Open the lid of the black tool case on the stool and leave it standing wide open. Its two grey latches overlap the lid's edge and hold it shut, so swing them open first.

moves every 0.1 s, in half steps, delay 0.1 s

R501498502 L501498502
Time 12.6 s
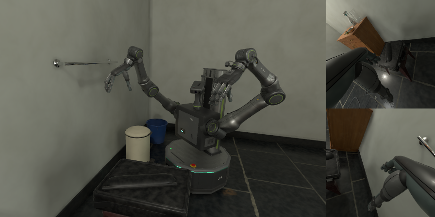C516 R436549522500600500414500448114t518487647i525624648m505625649r485625645l467623622e478558588 L576549469500600500586500552114t518513647i525376648m505376649r485375645l467377622e662545506

R501496502 L501496502
R501490502e502492499 L501490502e499492498
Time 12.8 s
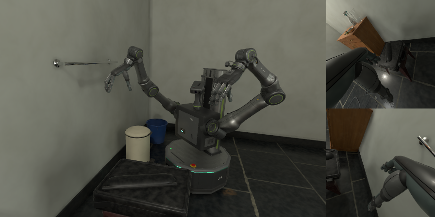C516 R436549522500600500414500448114t518487647i525624648m505625649r485625645l467623622e478558588 L576549469500600500586500552114t518513647i525376648m505376649r485375645l467377622e662545506

R501482504e501486498 L499482502e499484498
R501472504e498476499 L499472502e499474498
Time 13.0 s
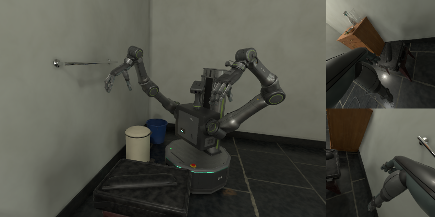C516 R436549522500600500414500448114t518487647i525624648m505625649r485625645l467623622e479558588 L576549469500600500586500552114t518513647i525376648m505376649r485375645l467377622e662545506

R501462504e499466498 L499462502e499464496
R501454502e501456498 L501452502e499454496
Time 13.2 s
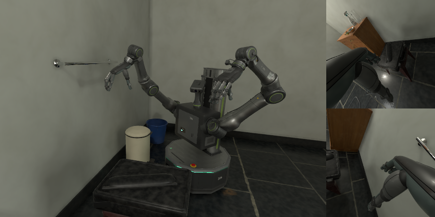C516 R436546522500600500414500448114t518487647i525624648m505625649r485625645l467623622e479556588 L576547469500600500586500552114t518513647i525376648m505376649r485375645l467377622e662543506

R501444502e504444499 L501442502e498446499
R499436502e512430503 L501436504e495440503
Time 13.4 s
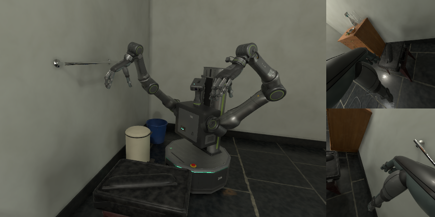C516 R436542522500600500414500448114t518487647i525624648m505625649r485625645l467623622e478552588 L576542469500600500586500552114t518513647i525376648m505376649r485375645l467377622e662539506

R499430502e517422505 L501430504e492436506
R501432504e514426504 L501432502e495436505
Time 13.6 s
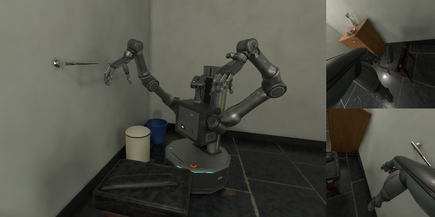C516 R436536522500600500414500448114t518487647i525624648m505625649r485625645l467623622e480544589 L576536469500600500586500552114t518513647i525376648m505376649r485375645l467377622e661532507

R501438504e506438502 L501438502e496442501
R501444502e502446499 L499444502e499446498
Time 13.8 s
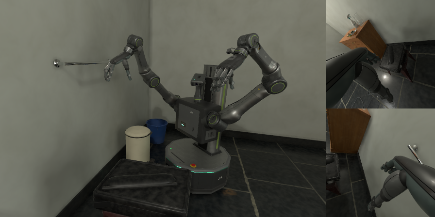C516 R436530522500600500414500448114t518487647i525624648m505625649r485625645l467623622e481538589 L576530469500600500586500552114t518513647i525376648m505376649r485375645l467377622e661526507

R501444502e502446499 L499444502e499446498
R501442502e504442499 L501442502e498446499
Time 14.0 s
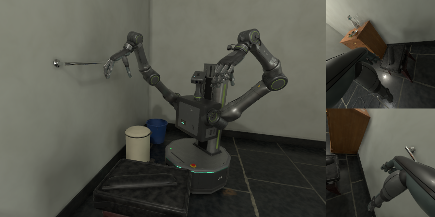C516 R436527522500600500414500448114t518487647i525624648m505625649r485625645l467623622e481536589 L576527469500600500586500552114t518513647i525376648m505376649r485375645l467377622e661524507

R501444502e501446498 L501444502e499446498
R501442504e502444499 L501442502e499446498
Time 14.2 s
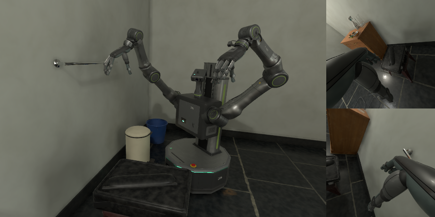C516 R436521522500600500414500448114t518487647i525624648m505625649r485625645l467623622e481529589 L576521469500600500586500552114t518513647i525376648m505376649r485375645l467377622e661517508

R501446504e499448498 L501444502e499446496
R501444504e504442499 L499442504e498444499
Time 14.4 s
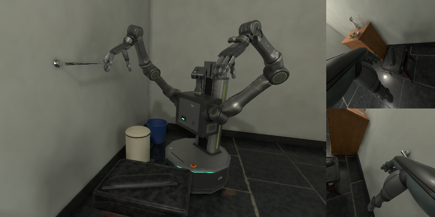C516 R436518522500600500414500448114t518487647i525624648m505625649r485625645l467623622e481526589 L576518469500600500586500552114t518513647i525376648m505376649r485375645l467377622e661515507

R501444502e502444499 L501444504e499446498
R501444502e501448498 L501444504e499446496
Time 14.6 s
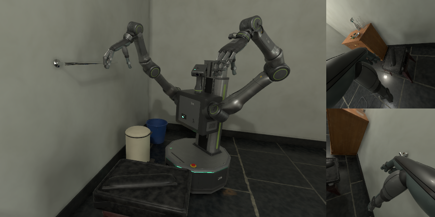C516 R436513522500600500414500448114t518487647i525624648m505625649r485625645l467623622e481522589 L576513469500600500586500552114t518513647i525376648m505376649r485375645l467377622e661511507

R501442502e501446498 L501442502e499446496
R501442502e502442499 L499440502e499444498
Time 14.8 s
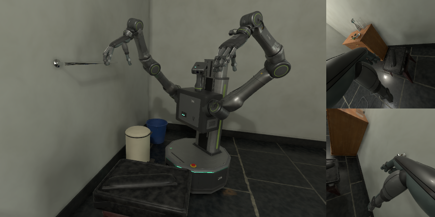C516 R436509522500600500414500448114t518487647i525624648m505625649r485625645l467623622e481517589 L576509469500600500586500552114t518513647i525376648m505376649r485375645l467377622e661506508

R501442504e501444498 L499442502e499444498
R501442504e502442501 L501442504e499444498
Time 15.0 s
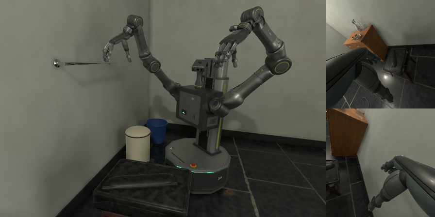C516 R436504522500600500414500448114t518487647i525624648m505625649r485625645l467623622e481513589 L576504469500600500586500552114t518513647i525376648m505376649r485375645l467377622e661501507

R501444504e499448498 L501444502e499446496
R501444504e501446498 L501442502e499446498
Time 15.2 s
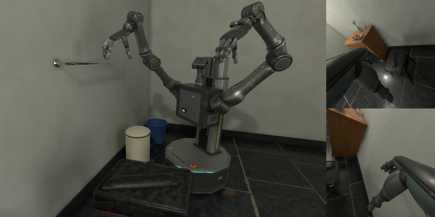C516 R436499522500600500414500448114t518487647i525624648m505625649r485625645l467623622e481508589 L576500469500600500586500552114t518513647i525376648m505376649r485375645l467377622e661497507

R501442504e502444499 L501442502e499444498
R501444504e502444499 L501442504e499444498
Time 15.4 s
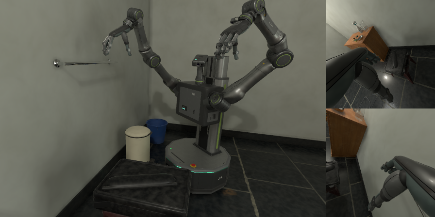C516 R436495522500600500414500448114t518487647i525624648m505625649r485625645l467623622e480504589 L576495469500600500586500552114t518513647i525376648m505376649r485375645l467377622e661492507

R501444504e502444499 L501442504e499444498
R501442504e504442499 L501442504e498444499
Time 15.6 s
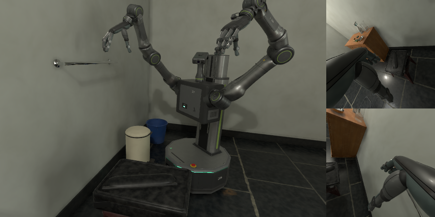C516 R436490522500600500414500448114t518487647i525624648m505625649r485625645l467623622e481499589 L576490469500600500586500552114t518513647i525376648m505376649r485375645l467377622e661487507

R501444502e502444499 L499444502e499446498
R501444502e501446498 L501444502e499446496
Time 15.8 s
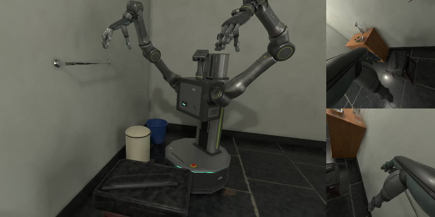C516 R436486522500600500414500448114t518487647i525624648m505625649r485625645l467623622e480494589 L576486469500600500586500552114t518513647i525376648m505376649r485375645l467377622e661483508

R501442502e502442499 L501440502e497444497
R501442504e501444498 L501442502e499444498
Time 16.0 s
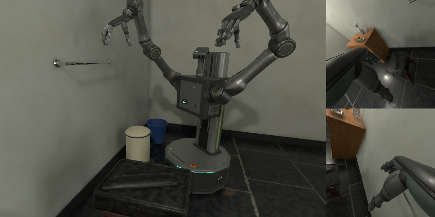C516 R436480522500600500414500448114t518487647i525624648m505625649r485625645l467623622e480488589 L576480469500600500586500552114t518513647i525376648m505376649r485375645l467377622e661476507

R501442504e502442499 L501440504e497444497
R501444504e499448498 L501444504e499446496
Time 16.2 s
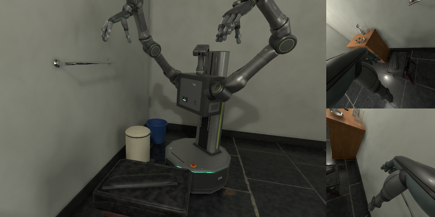C516 R436476522500600500414500448114t518487647i525624648m505625649r485625645l467623622e481485589 L576476469500600500586500552114t518513647i525376648m505376649r485375645l467377622e661474507

R501452504e491458496 L501450504e503450490
R501460504e486470492 L499458502e504458486
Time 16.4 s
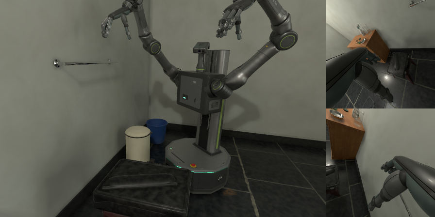C516 R436471522500600500414500448114t518487647i525624648m505625649r485625645l467623622e480479589 L576471469500600500586500552114t518513647i525376648m505376649r485375645l467377622e661467507

R501470504e489478495 L499468502e503468488
R501480504e497482497 L499478502e500480494
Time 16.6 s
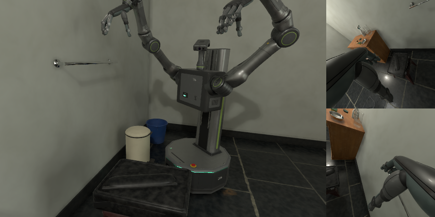C516 R436469522500600500414500448114t518487647i525624648m505625649r485625645l467623622e479478589 L576469469500600500586500552114t518513647i525376648m505376649r485375645l467377622e661465507

hold
hold
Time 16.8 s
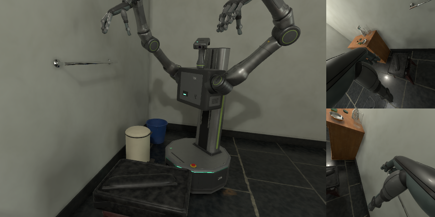C516 R436467522500600500414500448114t518487647i525624648m505625649r485625645l467623622e478476588 L575467469500600500586500552114t518513647i525376648m505376649r485375645l467377622e662463506

hold
hold
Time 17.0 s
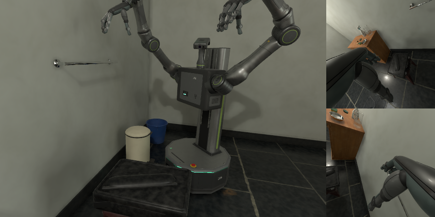C516 R436467522500600500414500448114t518487647i525624648m505625649r485625645l467623622e478476588 L576467469500600500586500552114t518513647i525376648m505376649r485375645l467377622e662463506

Lt502499500i500499500
Lt528482503i501489495m500494499r500498500
Lt561448492i503477489m500480496r499488496l498497498
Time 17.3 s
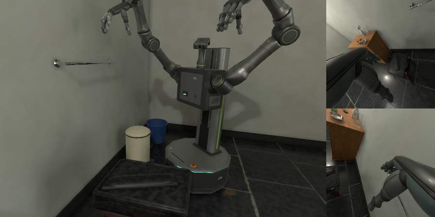C516 R436467522500600500414500448114t518487647i525624648m505625649r485625645l467623622e478476588 L575467469500600500586500552114t518512647i525376648m505376649r485375645l467377622e662463506

Lt567414470i505460474m500461487r497475489l495493496
Lt532398448i505466475m500454477r496470484l490484488
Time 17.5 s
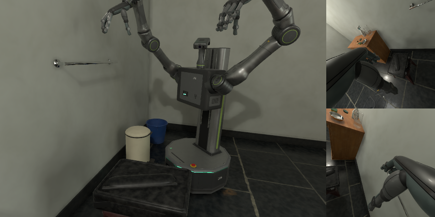C516 R436467522500600500414500448114t518487647i525624648m505625649r485625645l467623622e478476588 L575467469500600500586500552108t551493649i526367645m505367648r485371644l466377622e662463506

Lt486415450i503480483m501473485r496473482l488479480
Lt472451471i502493492m501487489
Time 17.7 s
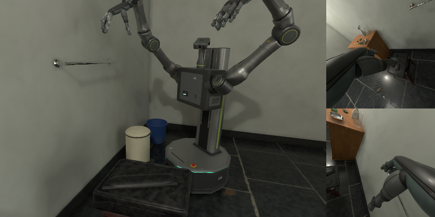C516 R436467522500600500414500448114t518487647i525624648m505625649r485625645l467623622e478476588 L575467469500600500586500552071t595426618i530339627m505335636r482350634l461370618e662463506

Lt485485491i501496496m500493493r498489491l496496495
Lt497503504i495515513m499509507r499497498l499497497
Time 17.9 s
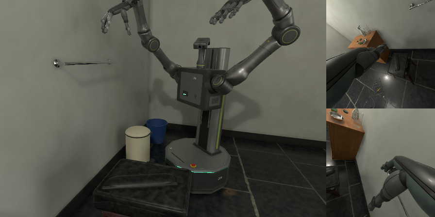C516 R436467522500600500414500448114t518487647i525624648m505625649r485625645l467623622e478476588 L575467469500600500586500552035t574382592i531333621m505324628r480336624l454358607e662463506

Lt496520513i489552531m499559525r501537520l501513510
Lt485536514i490589530m500611502r506596512l508558516
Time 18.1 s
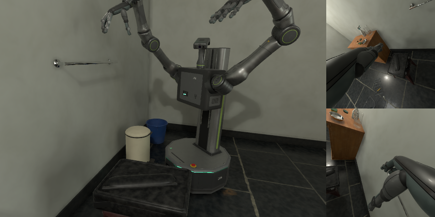C516 R436467522500600500414500448114t518487647i525624648m505625649r485625645l467623622e478476588 L575467469500600500586500552034t570381592i530336623m505322626r479331620l454359608e662463506

Lt470548505i495588512m503606453r508611463l517590487
Lt463548492i499553499m504560444r506573441l516574454
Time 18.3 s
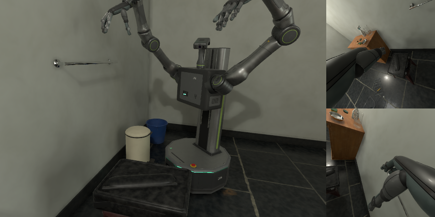C516 R436467522500600500414500448114t518487647i525624648m505625649r485625645l467623622e478476588 L575467469500600500586500552000t563399604i521385651m504389649r482380643l457380623e662463506

Lt474532493m502515467r503522452l516530452
Lt488515496l504504475
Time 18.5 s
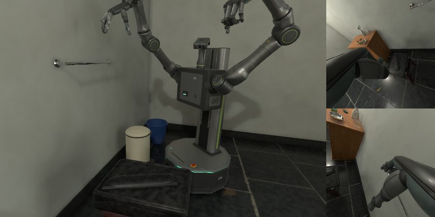C516 R436467522500600500414500448114t518487647i525624648m505625649r485625645l467623622e478476588 L576467469500600500586500552000t535438600i519437650m507448596r488452590l472453587e662463506

Lt496504498m500500494r500500493l501500491
L498504499t497502497i500503499m500501497l500499496
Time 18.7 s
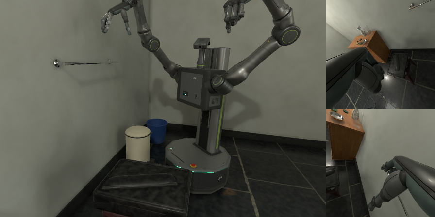C516 R436467522500600500414500448114t518487647i525624648m505625649r485625645l467623622e478476588 L576467469500600500586500552000t528445598i520438650m507448593r488452581l474454575e662463506

L490520491498500499500i501505499m500500497
L477544478496498501500i501505499l500500499
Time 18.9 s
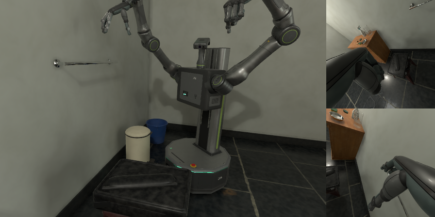C516 R436467522500600500414500448114t518487647i525624648m505625649r485625645l467623622e478476588 L575467469500600500586500552000t526446596i520438649m507449590r488452579l474454572e662463506

L462572463494498500500
L449592456491500502500
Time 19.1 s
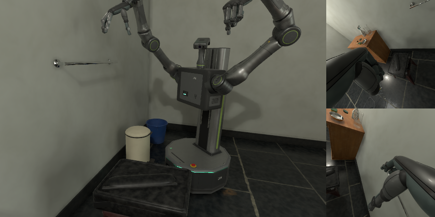C516 R436467522500600500414500448114t518487647i525624648m505625649r485625645l467623622e478476588 L573471466500600499585501552000t525447595i521442648m507448589r488452578l473454571e662466501

L439604457489502501500
L434610460487502503500
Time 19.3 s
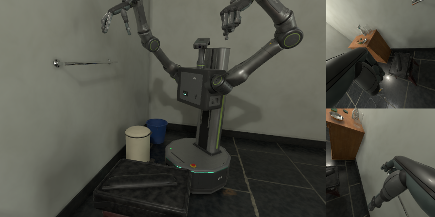C516 R436467522500600500414500448114t518487647i525624648m505625649r485625645l467623622e478476588 L570477463500600498585501552000t525447595i521444648m507448589r488453578l473454571e662468498

L432610466484504504500
L431610470484504504500
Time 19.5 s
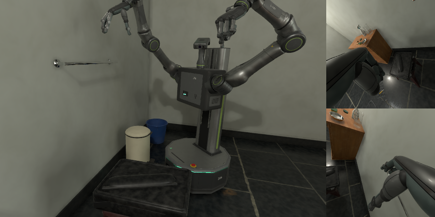C516 R436467522500600500414500448114t518487647i525624648m505625649r485625645l467623622e478476588 L565486459500600495586503552000t525447595i521444648m507448589r488453578l473454571e661473491

L431612472484504506500
L430612474486502507500
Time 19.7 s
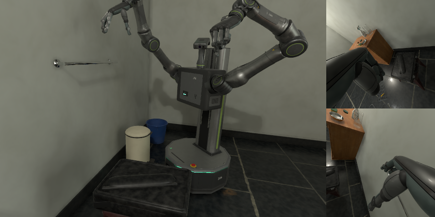C516 R436467522500600500414500448114t518487647i525624648m505625649r485625645l467623622e478476588 L558498455498599489586507550000t525447595i521444648m507448589r488453578l473454571e659482479

L430614474486504507500
L433614472486502507500
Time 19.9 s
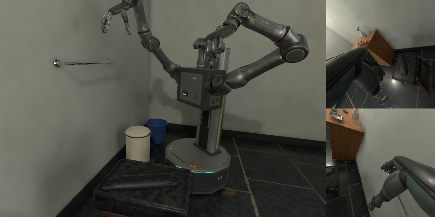C516 R436467522500600500414500448114t518487647i525624648m505625649r485625645l467623622e478476588 L553505453497599486586509549000t525447595i521444648m507448589r488453578l473454571e657486475

L437616473486502507500e456600421
L441618474485502509500e455612418
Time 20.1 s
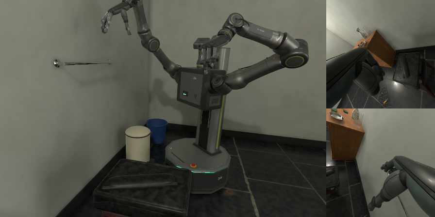C516 R436467522500600500414500448114t518487647i525624648m505625649r485625645l467623622e478476588 L547515450495598483587513548000t525447595i521444648m507448589r488453578l473454571e654491469

L442620475485502511500e453628418
R501500502 L445622473484500512500
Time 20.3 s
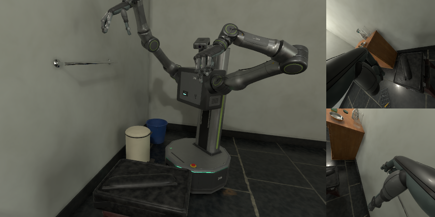C516 R436467522500600500414500448114t518487647i525624648m505625649r485625645l467623622e478476588 L542525448493598479587516547000t525447595i521444648m507448589r488453578l473454571e651500462

L448622476484500512500
L452624479484500514500
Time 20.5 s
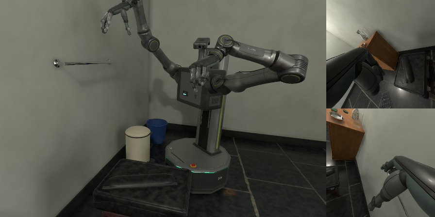C516 R436467522500600500414500448114t518487647i525624648m505625649r485625645l467623622e478476588 L537535445490596475586521546000t525447595i521444648m507448589r488453578l473454571e647510457

L456626480483500516500
L461630484483500518500
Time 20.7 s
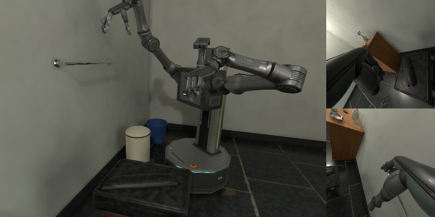C516 R436467522500600500414500448114t518487647i525624648m505625649r485625645l467623622e478476588 L531548442485594470585527545000t525447595i521444648m507448589r488453578l473454571e643528450

L468632488483500518500
L473632493482500520500
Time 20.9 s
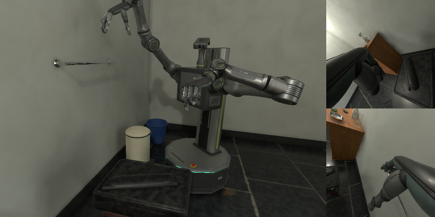C516 R435467522500600500414500448114t518487647i525624648m505625649r485625645l467623622e478476588 L528556441482593467584532544000t525447595i521444648m507448589r488453578l473454571e642535449

L480630499482498520500
L486626507482496522500
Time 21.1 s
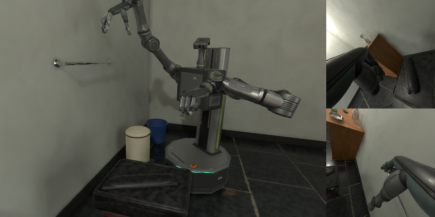C516 R436467522500600500414500448114t518487647i525624648m505625649r485625645l467623622e478476588 L526567440477590463582539542000t525447595i521444648m507448589r488453578l473454571e640550449

L494620515482496520500
L499614520482494520500
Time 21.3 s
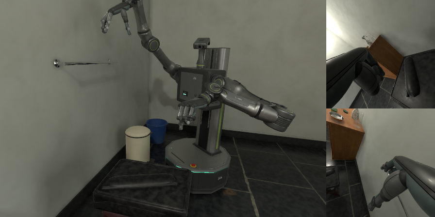C516 R436467522500600500414500448114t518487647i525624648m505625649r485625645l467623622e478476588 L524578439471586458579546540000t525447595i521444648m507448589r488453578l473454571e640568452

L506608526482492520500
L509604535482490520500
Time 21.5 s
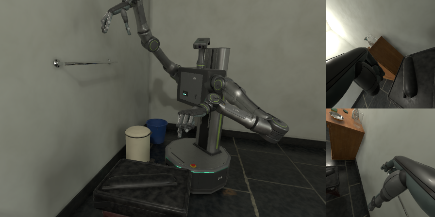C516 R436467522500600500414500448114t518487647i525624648m505625649r485625645l467623622e478476588 L523589441466581453575554539000t525447595i521444648m507448589r488453578l473454571e641594463

L514598541485490519500
L517592548485488517500
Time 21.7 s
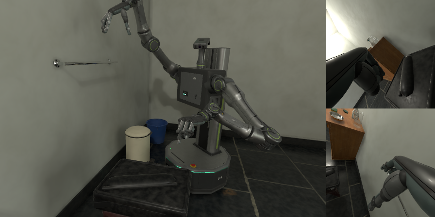C516 R436467522500600500414500448114t518487647i525624648m505625649r485625645l467623622e478476588 L523596443463578449572559538000t525447595i521444648m507448589r488453578l473454571e641602469

L521584553485486517500
L522580557487486517500
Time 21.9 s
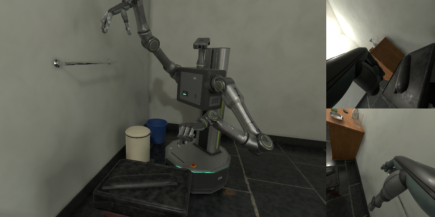C516 R436467522500600500414500448114t518487647i525624648m505625649r485625645l467623622e478476588 L524604446461574445567564538000t525447595i521444648m507448589r488453578l473454571e641617483

L525572562488486515500
L524566566488484513500
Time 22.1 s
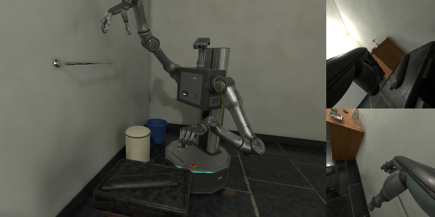C516 R436467522500600500414500448114t518487647i525624648m505625649r485625645l467623622e478476588 L527612452460569440561569538000t525447595i521444648m507448589r488453578l473454571e641633507

L525560571488484513500
L524554574489482512500
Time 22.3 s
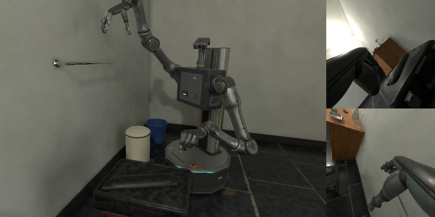C516 R436467522500600500414500448114t518487647i525624648m505625649r485625645l467623622e478476588 L528616455460566437558572538000t525447595i521444648m507448589r488453578l473454571e641637516

L524548576489482510500
L522538574492484508500
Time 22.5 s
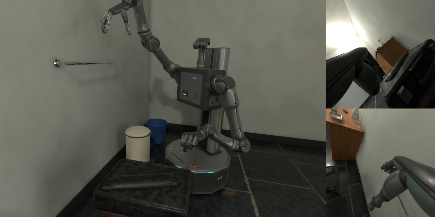C516 R436467522500600500414500448114t518487647i525624648m505625649r485625645l467623622e478476588 L530621461461562432553575538000t525447595i521444648m507448589r488453578l473454571e638643535

L518530567493486504500
L514520549495490503500
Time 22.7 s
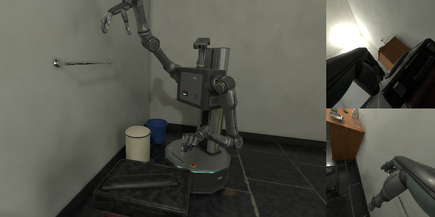C516 R436467522500600500414500448114t518487647i525624648m505625649r485625645l467623622e478476588 L533625469463559428549578539000t525447595i521444648m507448589r488453578l473454571e633645561

L507510529
hold
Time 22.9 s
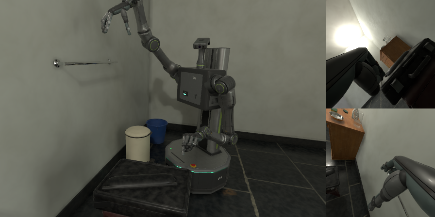C516 R436467522500600500414500448114t518487647i525624648m505625649r485625645l467623622e478476588 L534626472465558426547579539000t525447595i521444648m507448589r488453578l473454571e632644567

L501500504500500500500
hold
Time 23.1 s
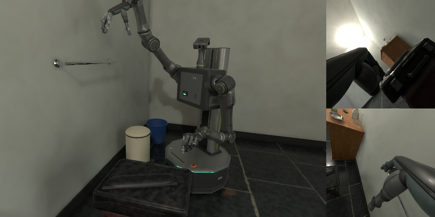C516 R436467522500600500414500448114t518487647i525624648m505625649r485625645l467623622e479476588 L534627473466557426547579539000t525447595i521444648m507448589r488453578l473454571e631644570

hold
hold
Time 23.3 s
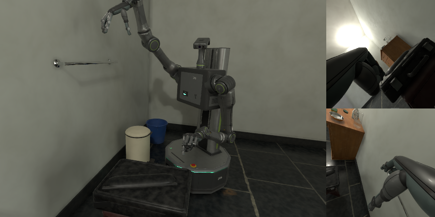C516 R436467522500600500414500448114t518487647i525624648m505625649r485625645l467623622e479476588 L534627473466557426547579539000t525447595i521444648m507448589r488453578l473454571e631644571

hold
L501496502
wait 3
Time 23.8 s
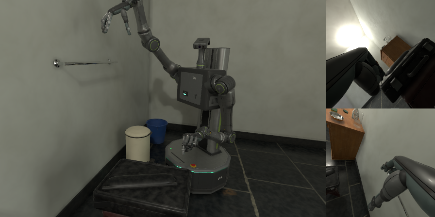C516 R436467522500600500414500448114t518487647i525624648m505625649r485625645l467623622e479476588 L534627473466557426547579539000t525447595i521444648m507448589r488453578l473454571e631644571

L493506488
L486514474
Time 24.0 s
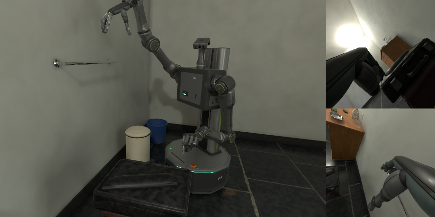C516 R436467522500600500414500448114t518487647i525624648m505625649r485625645l467623622e479476588 L534627473466557426547579539000t525447595i521444648m507448589r488453578l473454571e631644571

L479526455
L477532446
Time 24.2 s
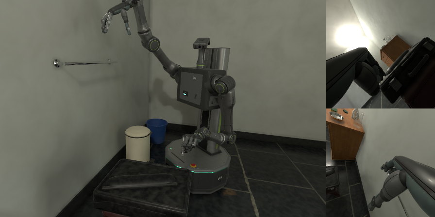C516 R436467522500600500414500448114t518487647i525624648m505625649r485625645l467623622e478476588 L532629470465558426547579539000t525447595i521444648m507448589r488453578l473454571e631645565

L475532446
L478530451498498499500
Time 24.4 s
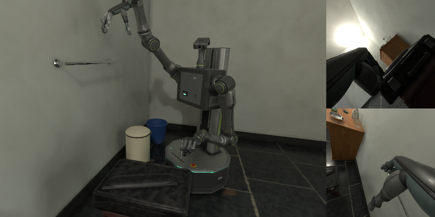C516 R436467522500600500414500448114t518487647i525624648m505625649r485625645l467623622e478476588 L531631466465558426547579539000t525447595i521444648m507448589r488453578l473454571e631645561

L485532463
L491534477
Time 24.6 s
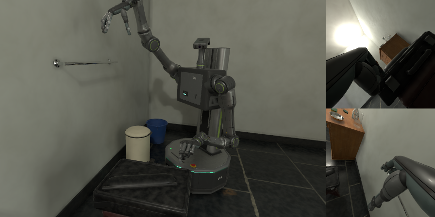C516 R436467522500600500414500448114t518487647i525624648m505625649r485625645l467623622e478476588 L529634462466557426547579539000t525447595i521444648m507448589r488453578l473454571e631646555

L497534489
L499532498500500500500
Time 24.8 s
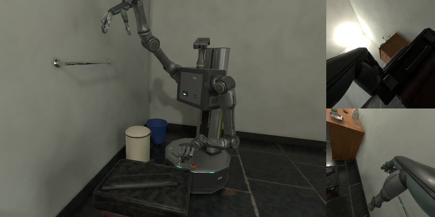C516 R436467522500600500414500448114t518487647i525624648m505625649r485625645l467623622e478476588 L528637460466557425547579539000t525447595i521444648m507448589r488453578l473454571e631646553

L500526506
L504522517
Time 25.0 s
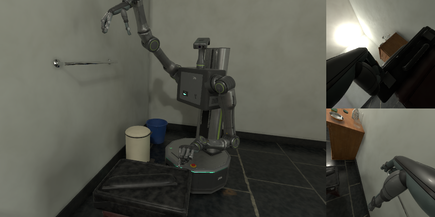C516 R436467522500600500414500448114t518487647i525624648m505625649r485625645l467623622e478476588 L528639460466557425547579539000t525447595i521443648m507448589r488453578l473454571e631646553

L506520524
L507520531
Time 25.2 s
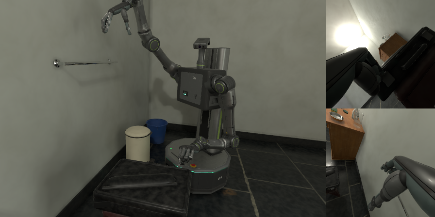C516 R436467522500600500414500448114t518487647i525624648m505625649r485625645l467623622e478476588 L529640462466556425546580539000t525447595i519437650m507448589r488453578l473454571e631645556

L507522535
R501498502 L508526533i501507498
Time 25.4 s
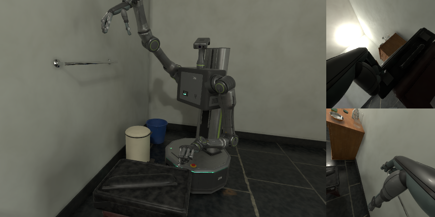C516 R436467522500600500414500448114t518487647i525624648m505625649r485625645l467623622e478476588 L529641464466556425546580539000t525447595i520440649m507448589r488453578l473454571e631645558

L506530526i501505498
L505532520
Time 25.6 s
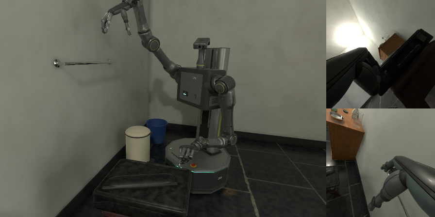C516 R436467522500600500414500448114t518487647i525624648m505625649r485625645l467623622e478476588 L529643467466557425546580539000t525447595i521444648m507448589r488453578l473454571e631645563

L505534514
R501498502 L503530513i499499501
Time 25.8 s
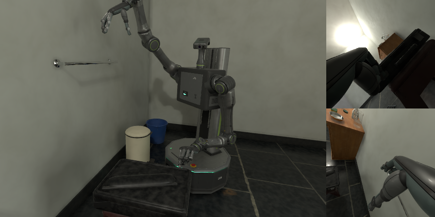C516 R436467522500600500414500448114t518487647i525624648m505625649r485625645l467623622e479476588 L530647468466557425547579539000t525447595i521447646m507448589r488453578l473454571e631645567

R501498504 L505516520i499498501
L505500528
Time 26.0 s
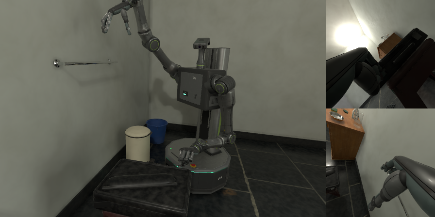C516 R436467522500600500414500448114t518487647i525624648m505625649r485625645l467623622e479475588 L530649469466557425547579539000t525447595i521446647m507448589r488453578l473454571e630644569

L494474530500506500500i500498501
L478456527499514498500
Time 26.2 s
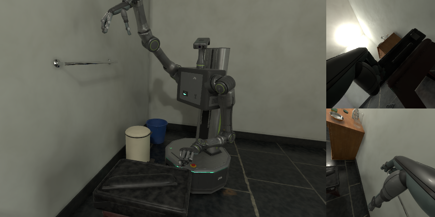C516 R436467522500600500414500448114t518487647i525624648m505625649r485625645l467623622e479476588 L531649471466557425547579539000t525447595i521445648m507448589r488453578l473454571e630644571

L464446520495520495500
L453446515493526494500i500499500
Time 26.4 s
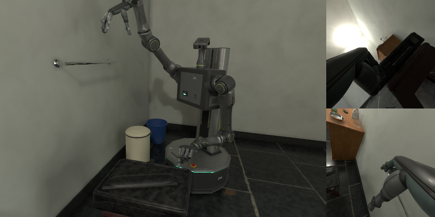C516 R436467522500600500414500448114t518487647i525624648m505625649r485625645l467623622e479476588 L528645473464557426549579537000t525447595i521444648m507448589r488453578l473454571e630644573

L446448511493528494500
L434452506493532494500
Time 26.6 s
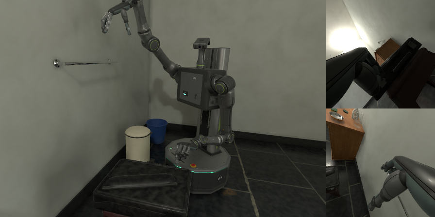C516 R436467522500600500414500448114t518487647i525624648m505625649r485625645l467623622e479476588 L524641475460557428553578532000t525447595i521445648m507448589r488453578l473454571e629644571

L425454503494534492500
L411460500494536492500i499498501
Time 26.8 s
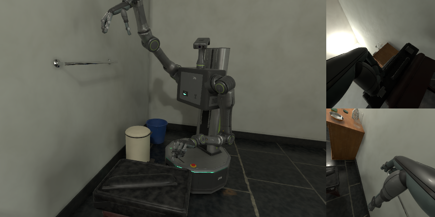C516 R436467522500600500414500448114t518487647i525624648m505625649r485625645l467623622e479476588 L519637475455556431557578526000t525448595i521445647m507448589r488453578l473454571e627645567

L401466501492538492500
L390474503492536492500
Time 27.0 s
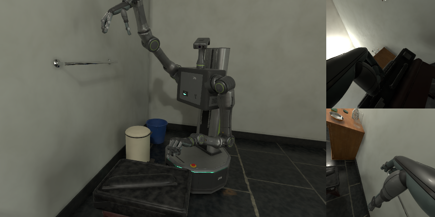C516 R436467522500600500414500448114t518487647i525624648m505625649r485625645l467623622e479476588 L509633475448556435562577517000t525447595i521444648m507448589r488453578l473454571e623647555

L384480503494534492500
L379484504494532492500
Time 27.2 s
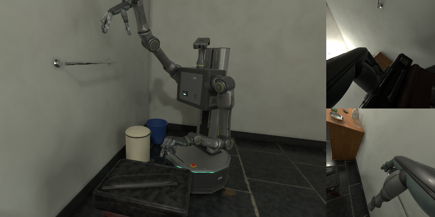C516 R436467522500600500414500448114t518487647i525624648m505625649r485625645l467623622e479476588 L499632475444556439565575509000t525447595i520443648m507448589r488453578l473454571e617648549

L379486506496532493500
L383488507496530493500
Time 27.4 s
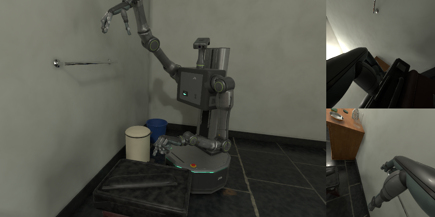C516 R436467522500600500414500448114t518487647i525624648m505625649r485625645l467623622e479476588 L491631476441556442567574503000t525447595i520443648m507448589r488453578l473454571e613648545

L389492506495526495500
L403494506495522495500
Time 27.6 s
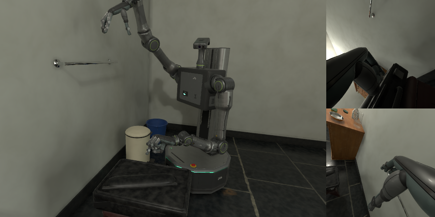C516 R436467522500600500414500448114t518487647i525624648m505625649r485625645l467623622e479476588 L479630477437557447569572495000t525447595i520443648m507448589r488453578l473454571e602648538

L420496506497520497500
L445496504499514498500
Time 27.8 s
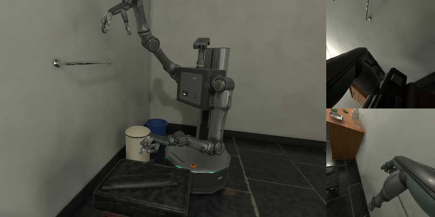C516 R436467522500600500414500448114t518487647i525624648m505625649r485625645l467623622e479476588 L473630477435557449569572492000t525447595i520443648m507448589r488453578l473454571e598648536

hold
hold
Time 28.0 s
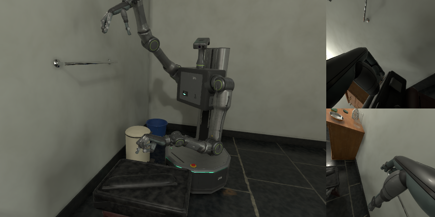C516 R436467522500600500414500448114t518487647i525624648m505625649r485625645l467623622e479476588 L469630477433557452569571488000t525447595i520443648m507448589r488453578l473454571e594647533

hold
hold
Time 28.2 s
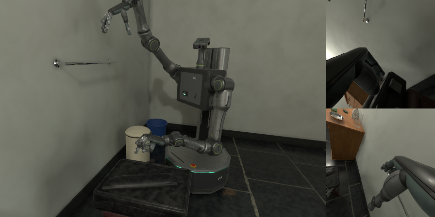C516 R436467522500600500414500448114t518487647i525624648m505625649r485625645l467623622e479476588 L468630477433557452569571488000t525447595i520443648m507448589r488453578l473454571e593647532

L485518488
L473536477
L474548475
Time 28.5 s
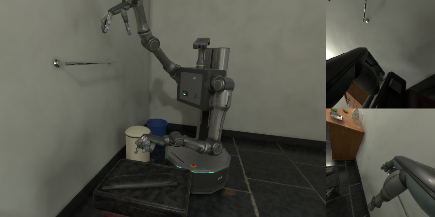C516 R436467522500600500414500448114t518487647i525624648m505625649r485625645l467623622e479476588 L468630477433557453569571488000t525447595i520443648m507448589r488453578l473454571e593647532

L484544481
L494538490
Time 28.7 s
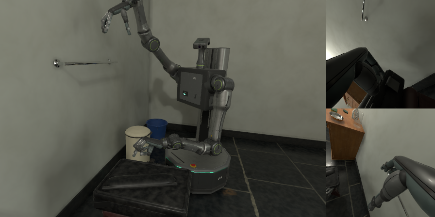C516 R436467522500600500414500448114t518487647i525624648m505625649r485625645l467623622e479476588 L465635474433557453569571488000t525447595i520443648m507448589r488453578l473454571e591646530

L501532498
L502526507
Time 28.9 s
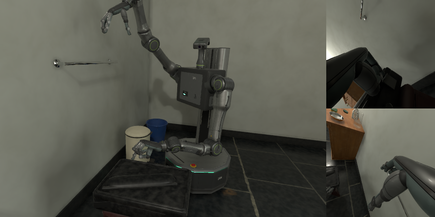C516 R436467522500600500414500448114t518487647i525624648m505625649r485625645l467623622e479476588 L464638473433557453569571488000t525447595i520443648m507448589r488453578l473454571e591646529

L504522517
L506522526
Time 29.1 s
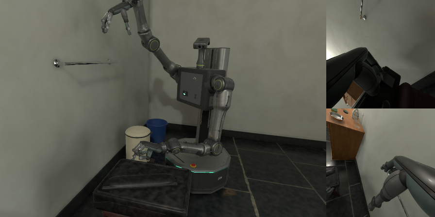C516 R436466522500600500414500448114t518487647i525624648m505625649r485625645l467623622e479476588 L464640474433556452569572488000t525447595i520440649m507448589r488453578l473454571e592646531

L506522534i501503499
R499500502 L505526536i501504499
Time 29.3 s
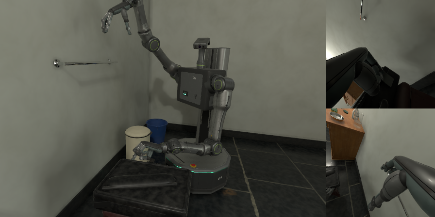C516 R436467522500600500414500448114t518487647i525624648m505625649r485625645l467623622e479476588 L465640475433556452568572488000t525447595i520438650m507448589r488453578l473454571e592647532

L504528534
L503532528i500504499
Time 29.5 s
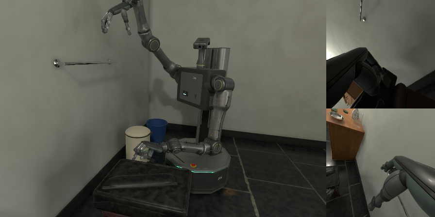C516 R436467522500600500414500448114t518487647i525624648m505625649r485625645l467623622e479476588 L465642478433557452569572488000t525447595i520440649m507448589r488453578l473454571e593647536

R501498502 L503534521i501506498
L503536513i501506498
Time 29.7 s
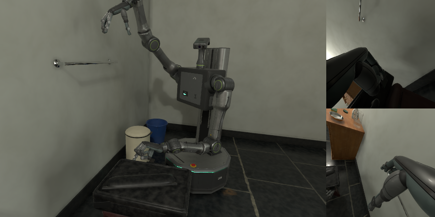C516 R436467522500600500414500448114t518487647i525624648m505625649r485625645l467623622e479475588 L466644481433557452569572488000t525447595i520440649m507448589r488453578l473454571e593648540

L504532509i501506498
L506518518
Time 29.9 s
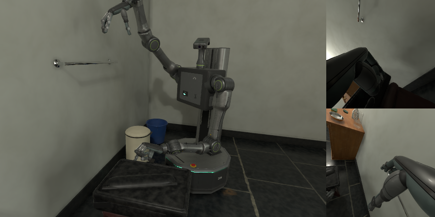C516 R436467522500600500414500448114t518487647i525624648m505625649r485625645l467623622e479475588 L466647483433557452569572488000t525447595i521443648m507448589r488453578l473454571e593648542

L508500525
L515470520503494503500i499500500
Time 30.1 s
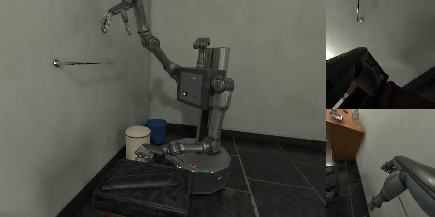C516 R436467522500600500414500448114t518487647i525624648m505625649r485625645l467623622e479476588 L466649484433557452569571488000t525447595i521446647m507448589r488453578l473454571e594648545

L525444508506488508500i500498501
R503498505 L539428494513478514500i500497501
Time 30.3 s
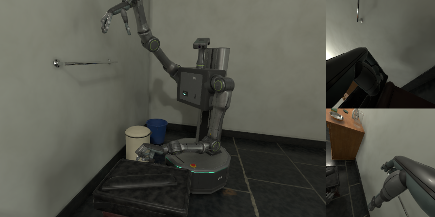C516 R436467522500600500414500448114t518487647i525624648m505625649r485625645l467623622e479476588 L467648485433557452569571489000t525447595i521446647m507448589r488453578l473454571e594648546

L548422481516472519500
L558424474519468521500
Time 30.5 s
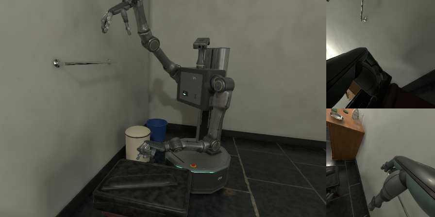C516 R436467522500600500414500448114t518487647i525624648m505625649r485625645l467623622e479476588 L470643485434556451567574494000t525447595i521445648m507448589r488453578l473454571e595648548

L562428467519466523500
L568434460519464523500
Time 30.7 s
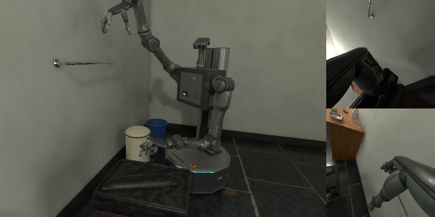C516 R436467522500600500414500448114t518487647i525624648m505625649r485625645l467623622e479476588 L474636483435556448563578504000t525447595i521444648m507448589r488453578l473454571e597648551

L572440454519464523500
L575446449519464521500
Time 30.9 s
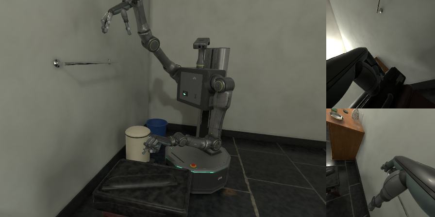C516 R436467522500600500414500448114t518487647i525624648m505625649r485625645l467623622e479476588 L480631480436554445557581515000t525447595i521444648m507448589r488453578l473454571e599649552

L576454447517466521500
L571464450514470518500
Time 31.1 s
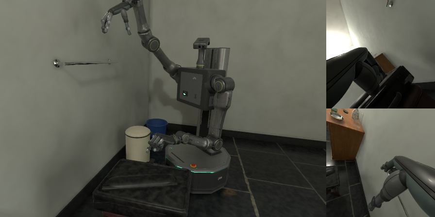C516 R436467522500600500414500448114t518487647i525624648m505625649r485625645l467623622e479476588 L486626475438554443550583525000t525447595i521444648m507448589r488453578l473454571e601649552

L561474456511474515500
L541482469508482510500
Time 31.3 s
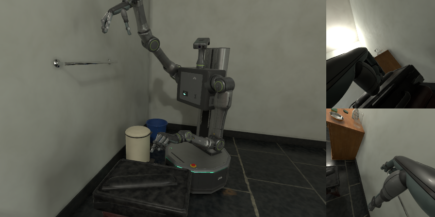C516 R436467522500600500414500448114t518487647i525624648m505625649r485625645l467623622e479476588 L492623471440554440543584533000t525447595i521444648m507448589r488453578l473454571e604649550

hold
hold
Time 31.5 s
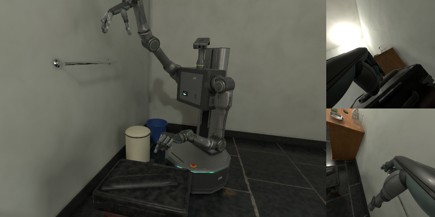C516 R436467522500600500414500448114t518487647i525624648m505625649r485625645l467623622e479476588 L496622467442553439537585538000t525447595i521444648m507448589r488453578l473454571e606649549

hold
L502498501
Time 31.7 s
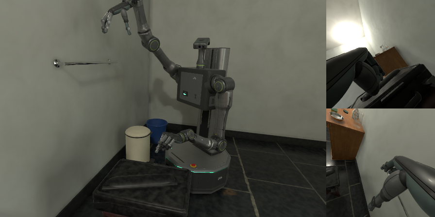C516 R436467522500600500414500448114t518487647i525624648m505625649r485625645l467623622e479476588 L497621467442553438536585539000t525447595i521444648m507448589r488453578l473454571e606649549

hold
Lt500500501i499497501
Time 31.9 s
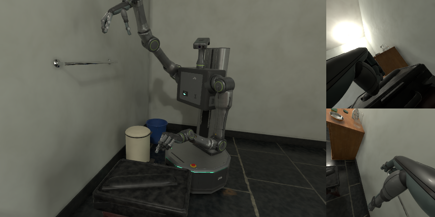C516 R436467522500600500414500448114t518487647i525624648m505625649r485625645l467623622e479476588 L497621467443553438536585539000t525447595i521444648m507448589r488453578l473454571e606649549

Lt500500514i498483504m500499508r500500504
Lt497516542i499467506m498488535r500502522l501503512
Lt494548550i502450503m497456555r498476555l499494540
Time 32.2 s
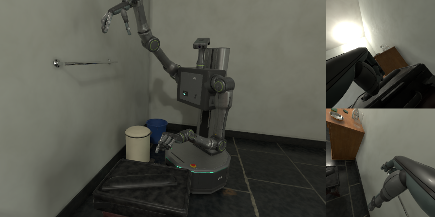C516 R436467522500600500414500448114t518487647i525624648m505625649r485625645l467623622e479476588 L497621467443553438536585539000t525447599i520440649m507448591r488453579l473454571e606649549

Lt494560534i504453499m498432547r497435560l494459556
Lt497545510i505471497m500442522r498430539l492424536
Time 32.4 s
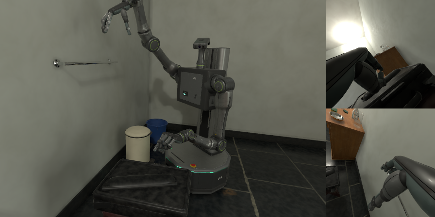C516 R436467522500600500414500448114t518487647i525624648m505625649r485625645l467623622e479476588 L497621467443553438536585539024t522464638i520411654m505435627r487452608l474458589e606649549

Lt499522498i503482496m501475503r500451509l496437510
Lt500508498m500490499r500480498l499468494
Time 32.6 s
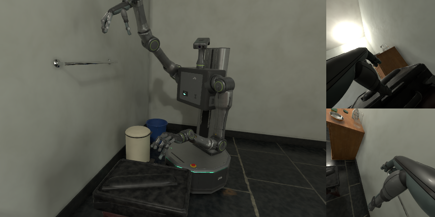C516 R436467522500600500414500448114t518487647i525624648m505625649r485625645l467623622e479476588 L497621467443553438536585539107t519507649i524384651m505381650r485389647l467397630e606649549

Lr500490498l500489495
Ll499494497
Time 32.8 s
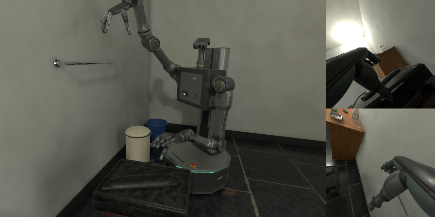C516 R436467522500600500414500448114t518487647i525624648m505625649r485625645l467623622e479476588 L497621467443553438536585539114t518511648i525378649m505379649r485380646l467383625e606649549

L496504499498500501500m500499500
L486520490494500507500
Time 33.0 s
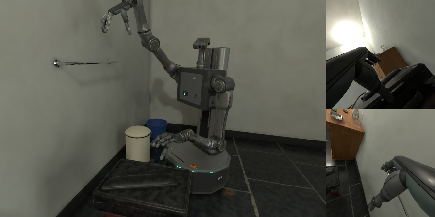C516 R436467522500600500414500448114t518487647i525624648m505625649r485625645l467623622e479476588 L497621467443553438536585539114t518512647i525378649m505375649r485375645l467378623e606649549

L480532482489500510500
L483534477487500511500
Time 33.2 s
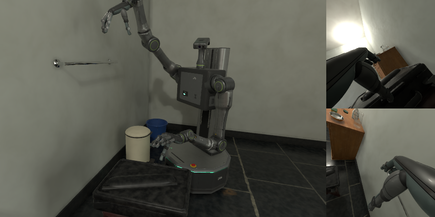C516 R436467522500600500414500448114t518487647i525624648m505625649r485625645l467623622e479476588 L497622466442552437535586538114t518512647i525378649m505375649r485375645l466377623e606649549

L490530475487500511500
L496520476489500510500
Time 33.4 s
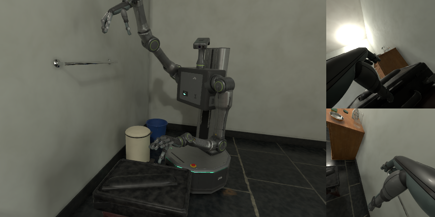C516 R436467522500600500414500448114t518487647i525624648m505625649r485625645l467623622e479476588 L495625464441548435532588535114t518512647i525378649m505375649r485375645l466377622e606649548

L495510478492500508500
L496492483
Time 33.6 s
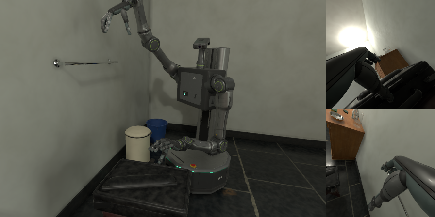C516 R436467522500600500414500448114t518487647i525624648m505625649r485625645l467623622e479476588 L494628461439543433529590532114t518512647i525378649m505375649r485375645l466377622e607649545

L499474489497498503500
L500446492498494501500t499500500
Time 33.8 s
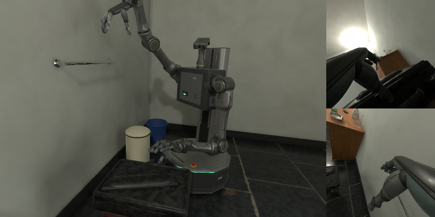C516 R436467522500600500414500448114t518487647i525624648m505625649r485625645l467623622e479476588 L494628460438541433528591530114t519513647i525378649m505375649r485375645l466377622e607649544

L500418492498492499500
L496392484498490499500t497496501
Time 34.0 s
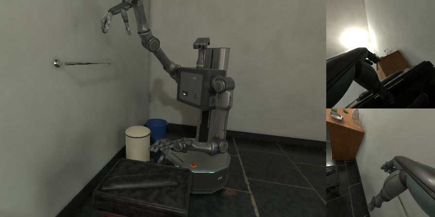C516 R436467522500600500414500448114t518487647i525624648m505625649r485625645l467623622e479476588 L494625459439541432527591531114t520516646i525378649m505375649r485375645l466377622e607649543

L493374478498488499500t497495501
L493366469495486503500t497494502
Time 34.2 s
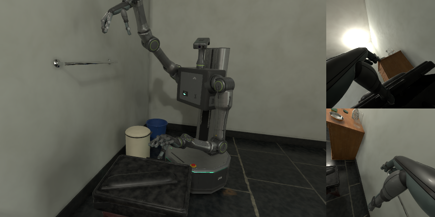C516 R436467522500600500414500448114t518487647i525624648m505625649r485625645l467623622e479476588 L494617458441541430526591531114t520516646i525378649m505375649r485375645l466377622e604648540

L495364464488486507500
L495366455482486512500t497495501
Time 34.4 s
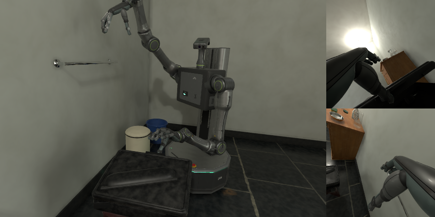C516 R436467522500600500414500448114t518487647i525624648m505625649r485625645l467623622e479476588 L493606455443540428525592532114t519514646i525378649m505375649r485375645l466377622e600648535

L495370447478484515500
L491376438478484515500t498496501
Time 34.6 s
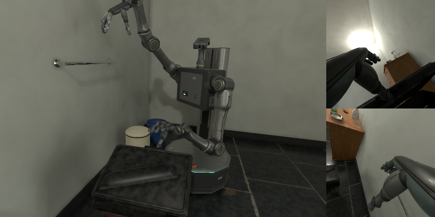C516 R436467522500600500414500448114t518487647i525624648m505625649r485625645l467623622e479476588 L493595451445536424521593529114t518513647i525378649m505375649r485375645l466377622e596646528

L490382427476484514500
L487390416474484514500
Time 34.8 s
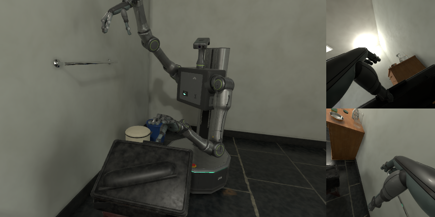C516 R436467522500600500414500448114t518487647i525624648m505625649r485625645l467623622e479476588 L493585446447529420516596524114t518512647i525378649m505375649r485375645l466377622e592644519

L485398407474484514500
L481410398476484512500
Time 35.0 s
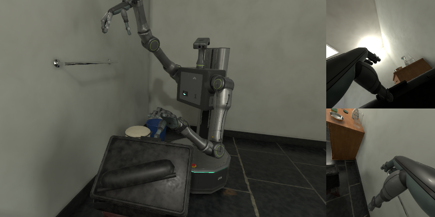C516 R436467522500600500414500448114t518487647i525624648m505625649r485625645l467623622e479476588 L491573437450519415510598517114t518511647i525378649m505375649r485375645l466377622e587637505

L477420391479484511500
L474430384488486507500t499500499
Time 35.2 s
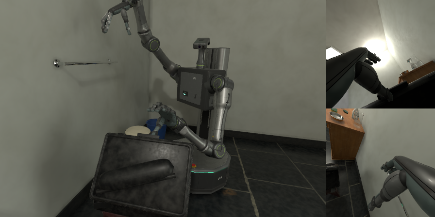C516 R436467522500600500414500448114t518487647i525624648m505625649r485625645l467623622e479476588 L490567431453514413507599512114t518510648i525378649m505375649r485375645l466377622e586635500

L472442377498490501500t499501499
L473456373511494499500t499502499
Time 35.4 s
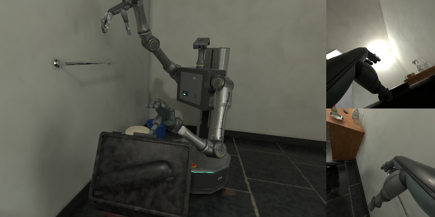C516 R436467522500600500414500448114t518487647i525624648m505625649r485625645l467623622e479476588 L488561421456509411504600508114t517510648i525378649m505375649r485375645l466377622e583629491

L471472371522496495500t500502499
L473484371535498493500t501502500
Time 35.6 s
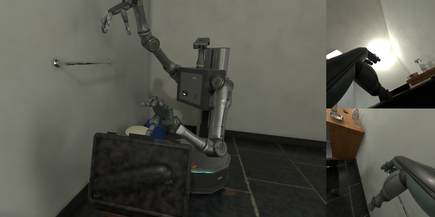C516 R436467522500600500414500448114t518487647i525624648m505625649r485625645l467623622e478476588 L485557407458511410504599511114t517511647i525378649m505375649r485375645l466377622e580619479

L473492373542500490500
L472496377546500489500
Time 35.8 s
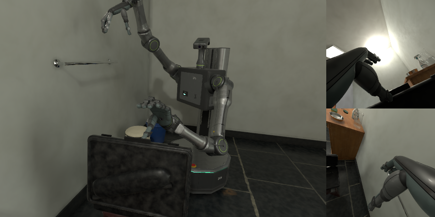C516 R436467522500600500414500448114t518487647i525624648m505625649r485625645l467623622e478476588 L484556399459518411505598518114t517512646i525378649m505375649r485375645l466377622e578615475

L471500379549500488500
L473506379549500488500
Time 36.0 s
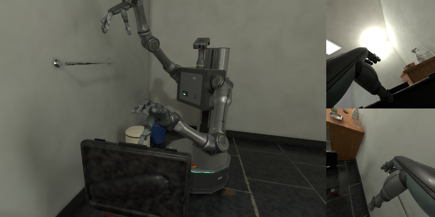C516 R436467522500600500414500448114t518487647i525624648m505625649r485625645l467623622e478476588 L481556388459530414508595530114t518513647i525378649m505375649r485374645l466377622e576607469

L473514381549500488500
L476520393544500491500
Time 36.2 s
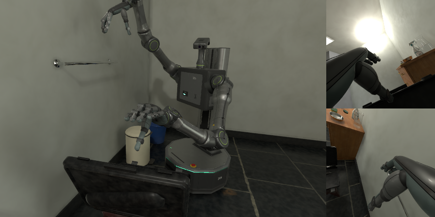C516 R436467522500600500414500448114t518487647i525624648m505625649r485625645l467623622e478476588 L479557378461543419511590543114t518513647i525378649m505375649r485374645l466377622e573599464

L478522408539500492500
L483520430533502494500
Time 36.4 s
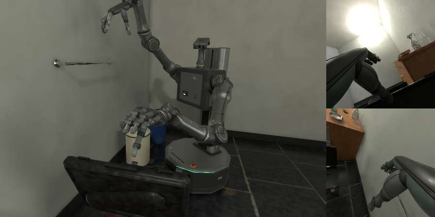C516 R436467522500600500414500448114t518487647i525624648m505625649r485625645l467623622e478476588 L477560368463555425513583554114t518513647i525378649m505375649r485374645l466377622e569591460

L487516447524502494500
L492510469516502496500
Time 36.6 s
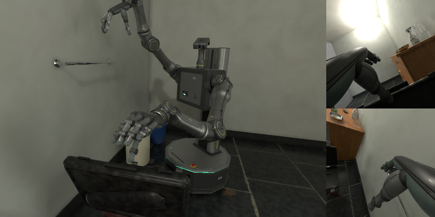C516 R436467522500600500414500448114t518487647i525624648m505625649r485625645l467623622e478476588 L475562361464563431515577562114t518513647i525378649m505375649r485374645l466377622e565584458

hold
hold
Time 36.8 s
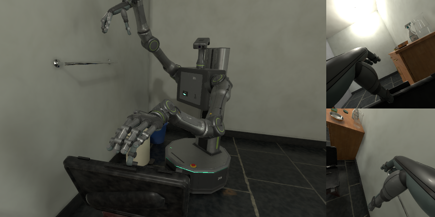C516 R436467522500600500414500448114t518487647i525624648m505625649r485625645l467623622e478476588 L475563357464568436517572567114t518515646i525378649m505375649r485374645l466377622e563579456

Lt500497501
Lt500496501
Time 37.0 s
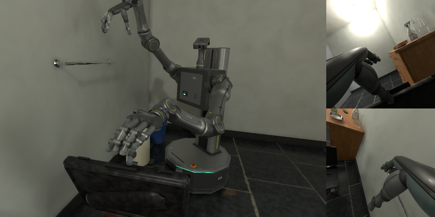C516 R436467522500600500414500448114t518487647i525624648m505625649r485625645l467623622e478476588 L475563357465569436517572568114t518516646i525378649m505375649r485374645l466377622e563579456

hold
R501500504 L500498506t500495502
L506488518
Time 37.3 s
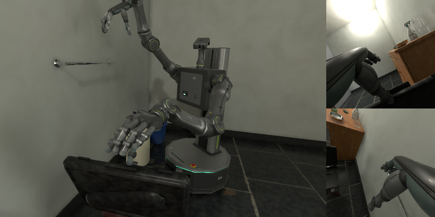C516 R436467522500600500414500448114t518487647i525624648m505625649r485625645l467623622e478476588 L475563357465569437517571568114t518515646i525378649m505375649r485374645l466377622e562579456

L513474536t500494502
L525464562494500500500
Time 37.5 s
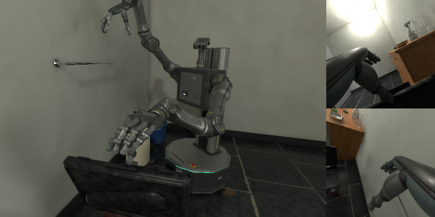C516 R436467522500600500414500448114t518487647i525624648m505625649r485625645l467623622e478476588 L475562358465569436517572568114t518512647i525378649m505375649r485374645l466377622e563579456

L535458590488502499500t500501500
L544460610484502498500t500503499
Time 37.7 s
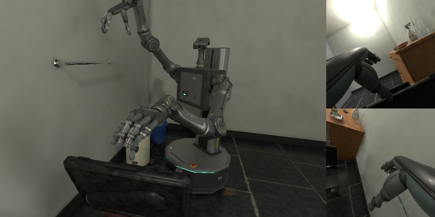C516 R436467522500600500414500448114t518487647i525624648m505625649r485625645l467623622e478476588 L478558365465567434517574566114t518510648i525378649m505375649r485374645l466377622e567583456

L549466622481504495500
L549472628481504495500
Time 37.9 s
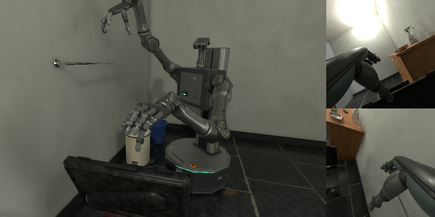C516 R436467522500600500414500448114t518487647i525624648m505625649r485625645l467623622e478476588 L481556372465564432517576563114t518512647i525378649m505375649r485374645l466377622e570585457

L549478628481504493500
L546484626483504494500
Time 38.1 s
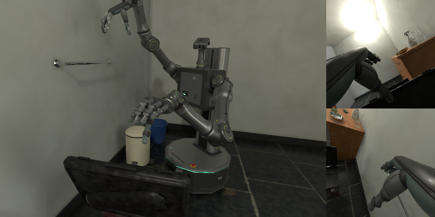C516 R436467522500600500414500448114t518487647i525624648m505625649r485625645l467623622e478476588 L485554382465560428519579558114t518513647i525378649m505375649r485374645l466377622e575591458

L541490614487504495500
L535496598488502497500
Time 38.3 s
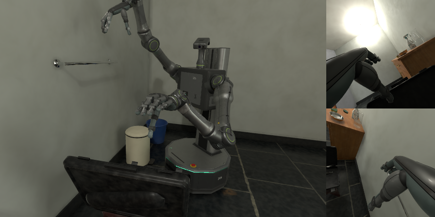C516 R436467522500600500414500448114t518487647i525624648m505625649r485625645l467623622e478476588 L489552392465557426521582553114t518513647i525378649m505375649r485374645l466377622e579595459

L526498575492502498500
L515500545
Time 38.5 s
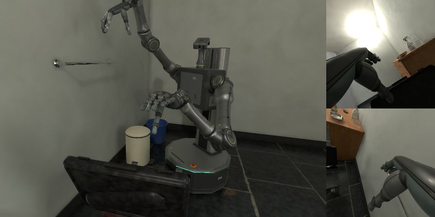C516 R436467522500600500414500448114t518487647i525624648m505625649r485625645l467623622e478476588 L492552400465555424521584551114t518513647i525378649m505375649r485374645l466377622e582599461

hold
L502498509
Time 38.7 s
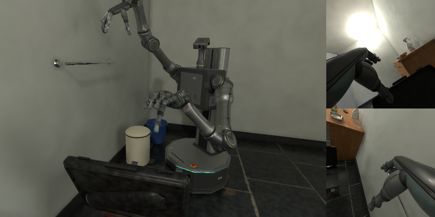C516 R436467522500600500414500448114t518487647i525624648m505625649r485625645l467623622e478476588 L493552403465554424522584549114t518513647i525378649m505375649r485374645l466377622e583601463

hold
hold
hold
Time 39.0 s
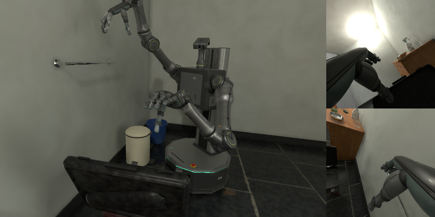C516 R436467522500600500414500448114t518487647i525624648m505625649r485625645l467623622e478476588 L493552403465554424522584550114t518513647i525378649m505375649r485374645l466377622e583602463

hold
hold
L499496504
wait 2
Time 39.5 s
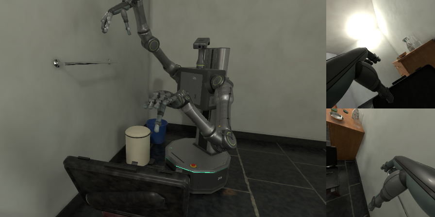C516 R436467522500600500414500448114t518487647i525624648m505625649r485625645l467623622e478476588 L493552404465554424522584550114t518513647i525378649m505375649r485374645l466377622e583602463

hold
L501496502
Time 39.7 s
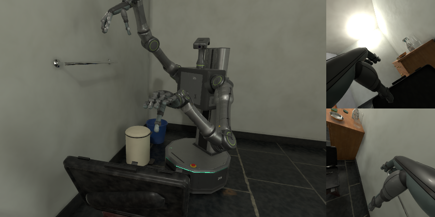C516 R436467522500600500414500448114t518487647i525624648m505625649r485625645l467623622e478476588 L493552404465554424522584550114t518513647i525378649m505375649r485374645l466377622e583602463

hold
hold
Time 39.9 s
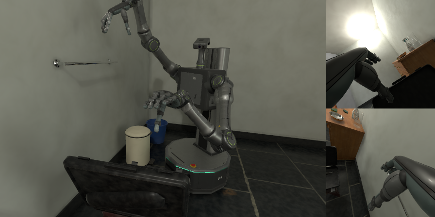C516 R436467522500600500414500448114t518487647i525624648m505625649r485625645l467623622e478476588 L493552404465554424522584550114t518513647i525378649m505375649r485374645l466377622e583602463

hold
hold
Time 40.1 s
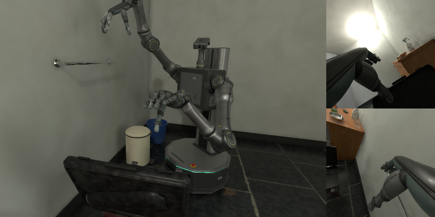C516 R436467522500600500414500448114t518487647i525624648m505625649r485625645l467623622e478476588 L493552404465554424522584550114t518513647i525378649m505375649r485374645l466377622e583601463

hold
hold
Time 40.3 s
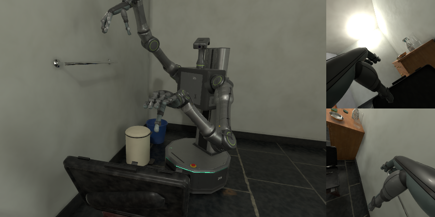C516 R436467522500600500414500448114t518487647i525624648m505625649r485625645l467623622e478476588 L493552404465554424522584550114t518513647i525378649m505375649r485374645l466377622e583601463

done
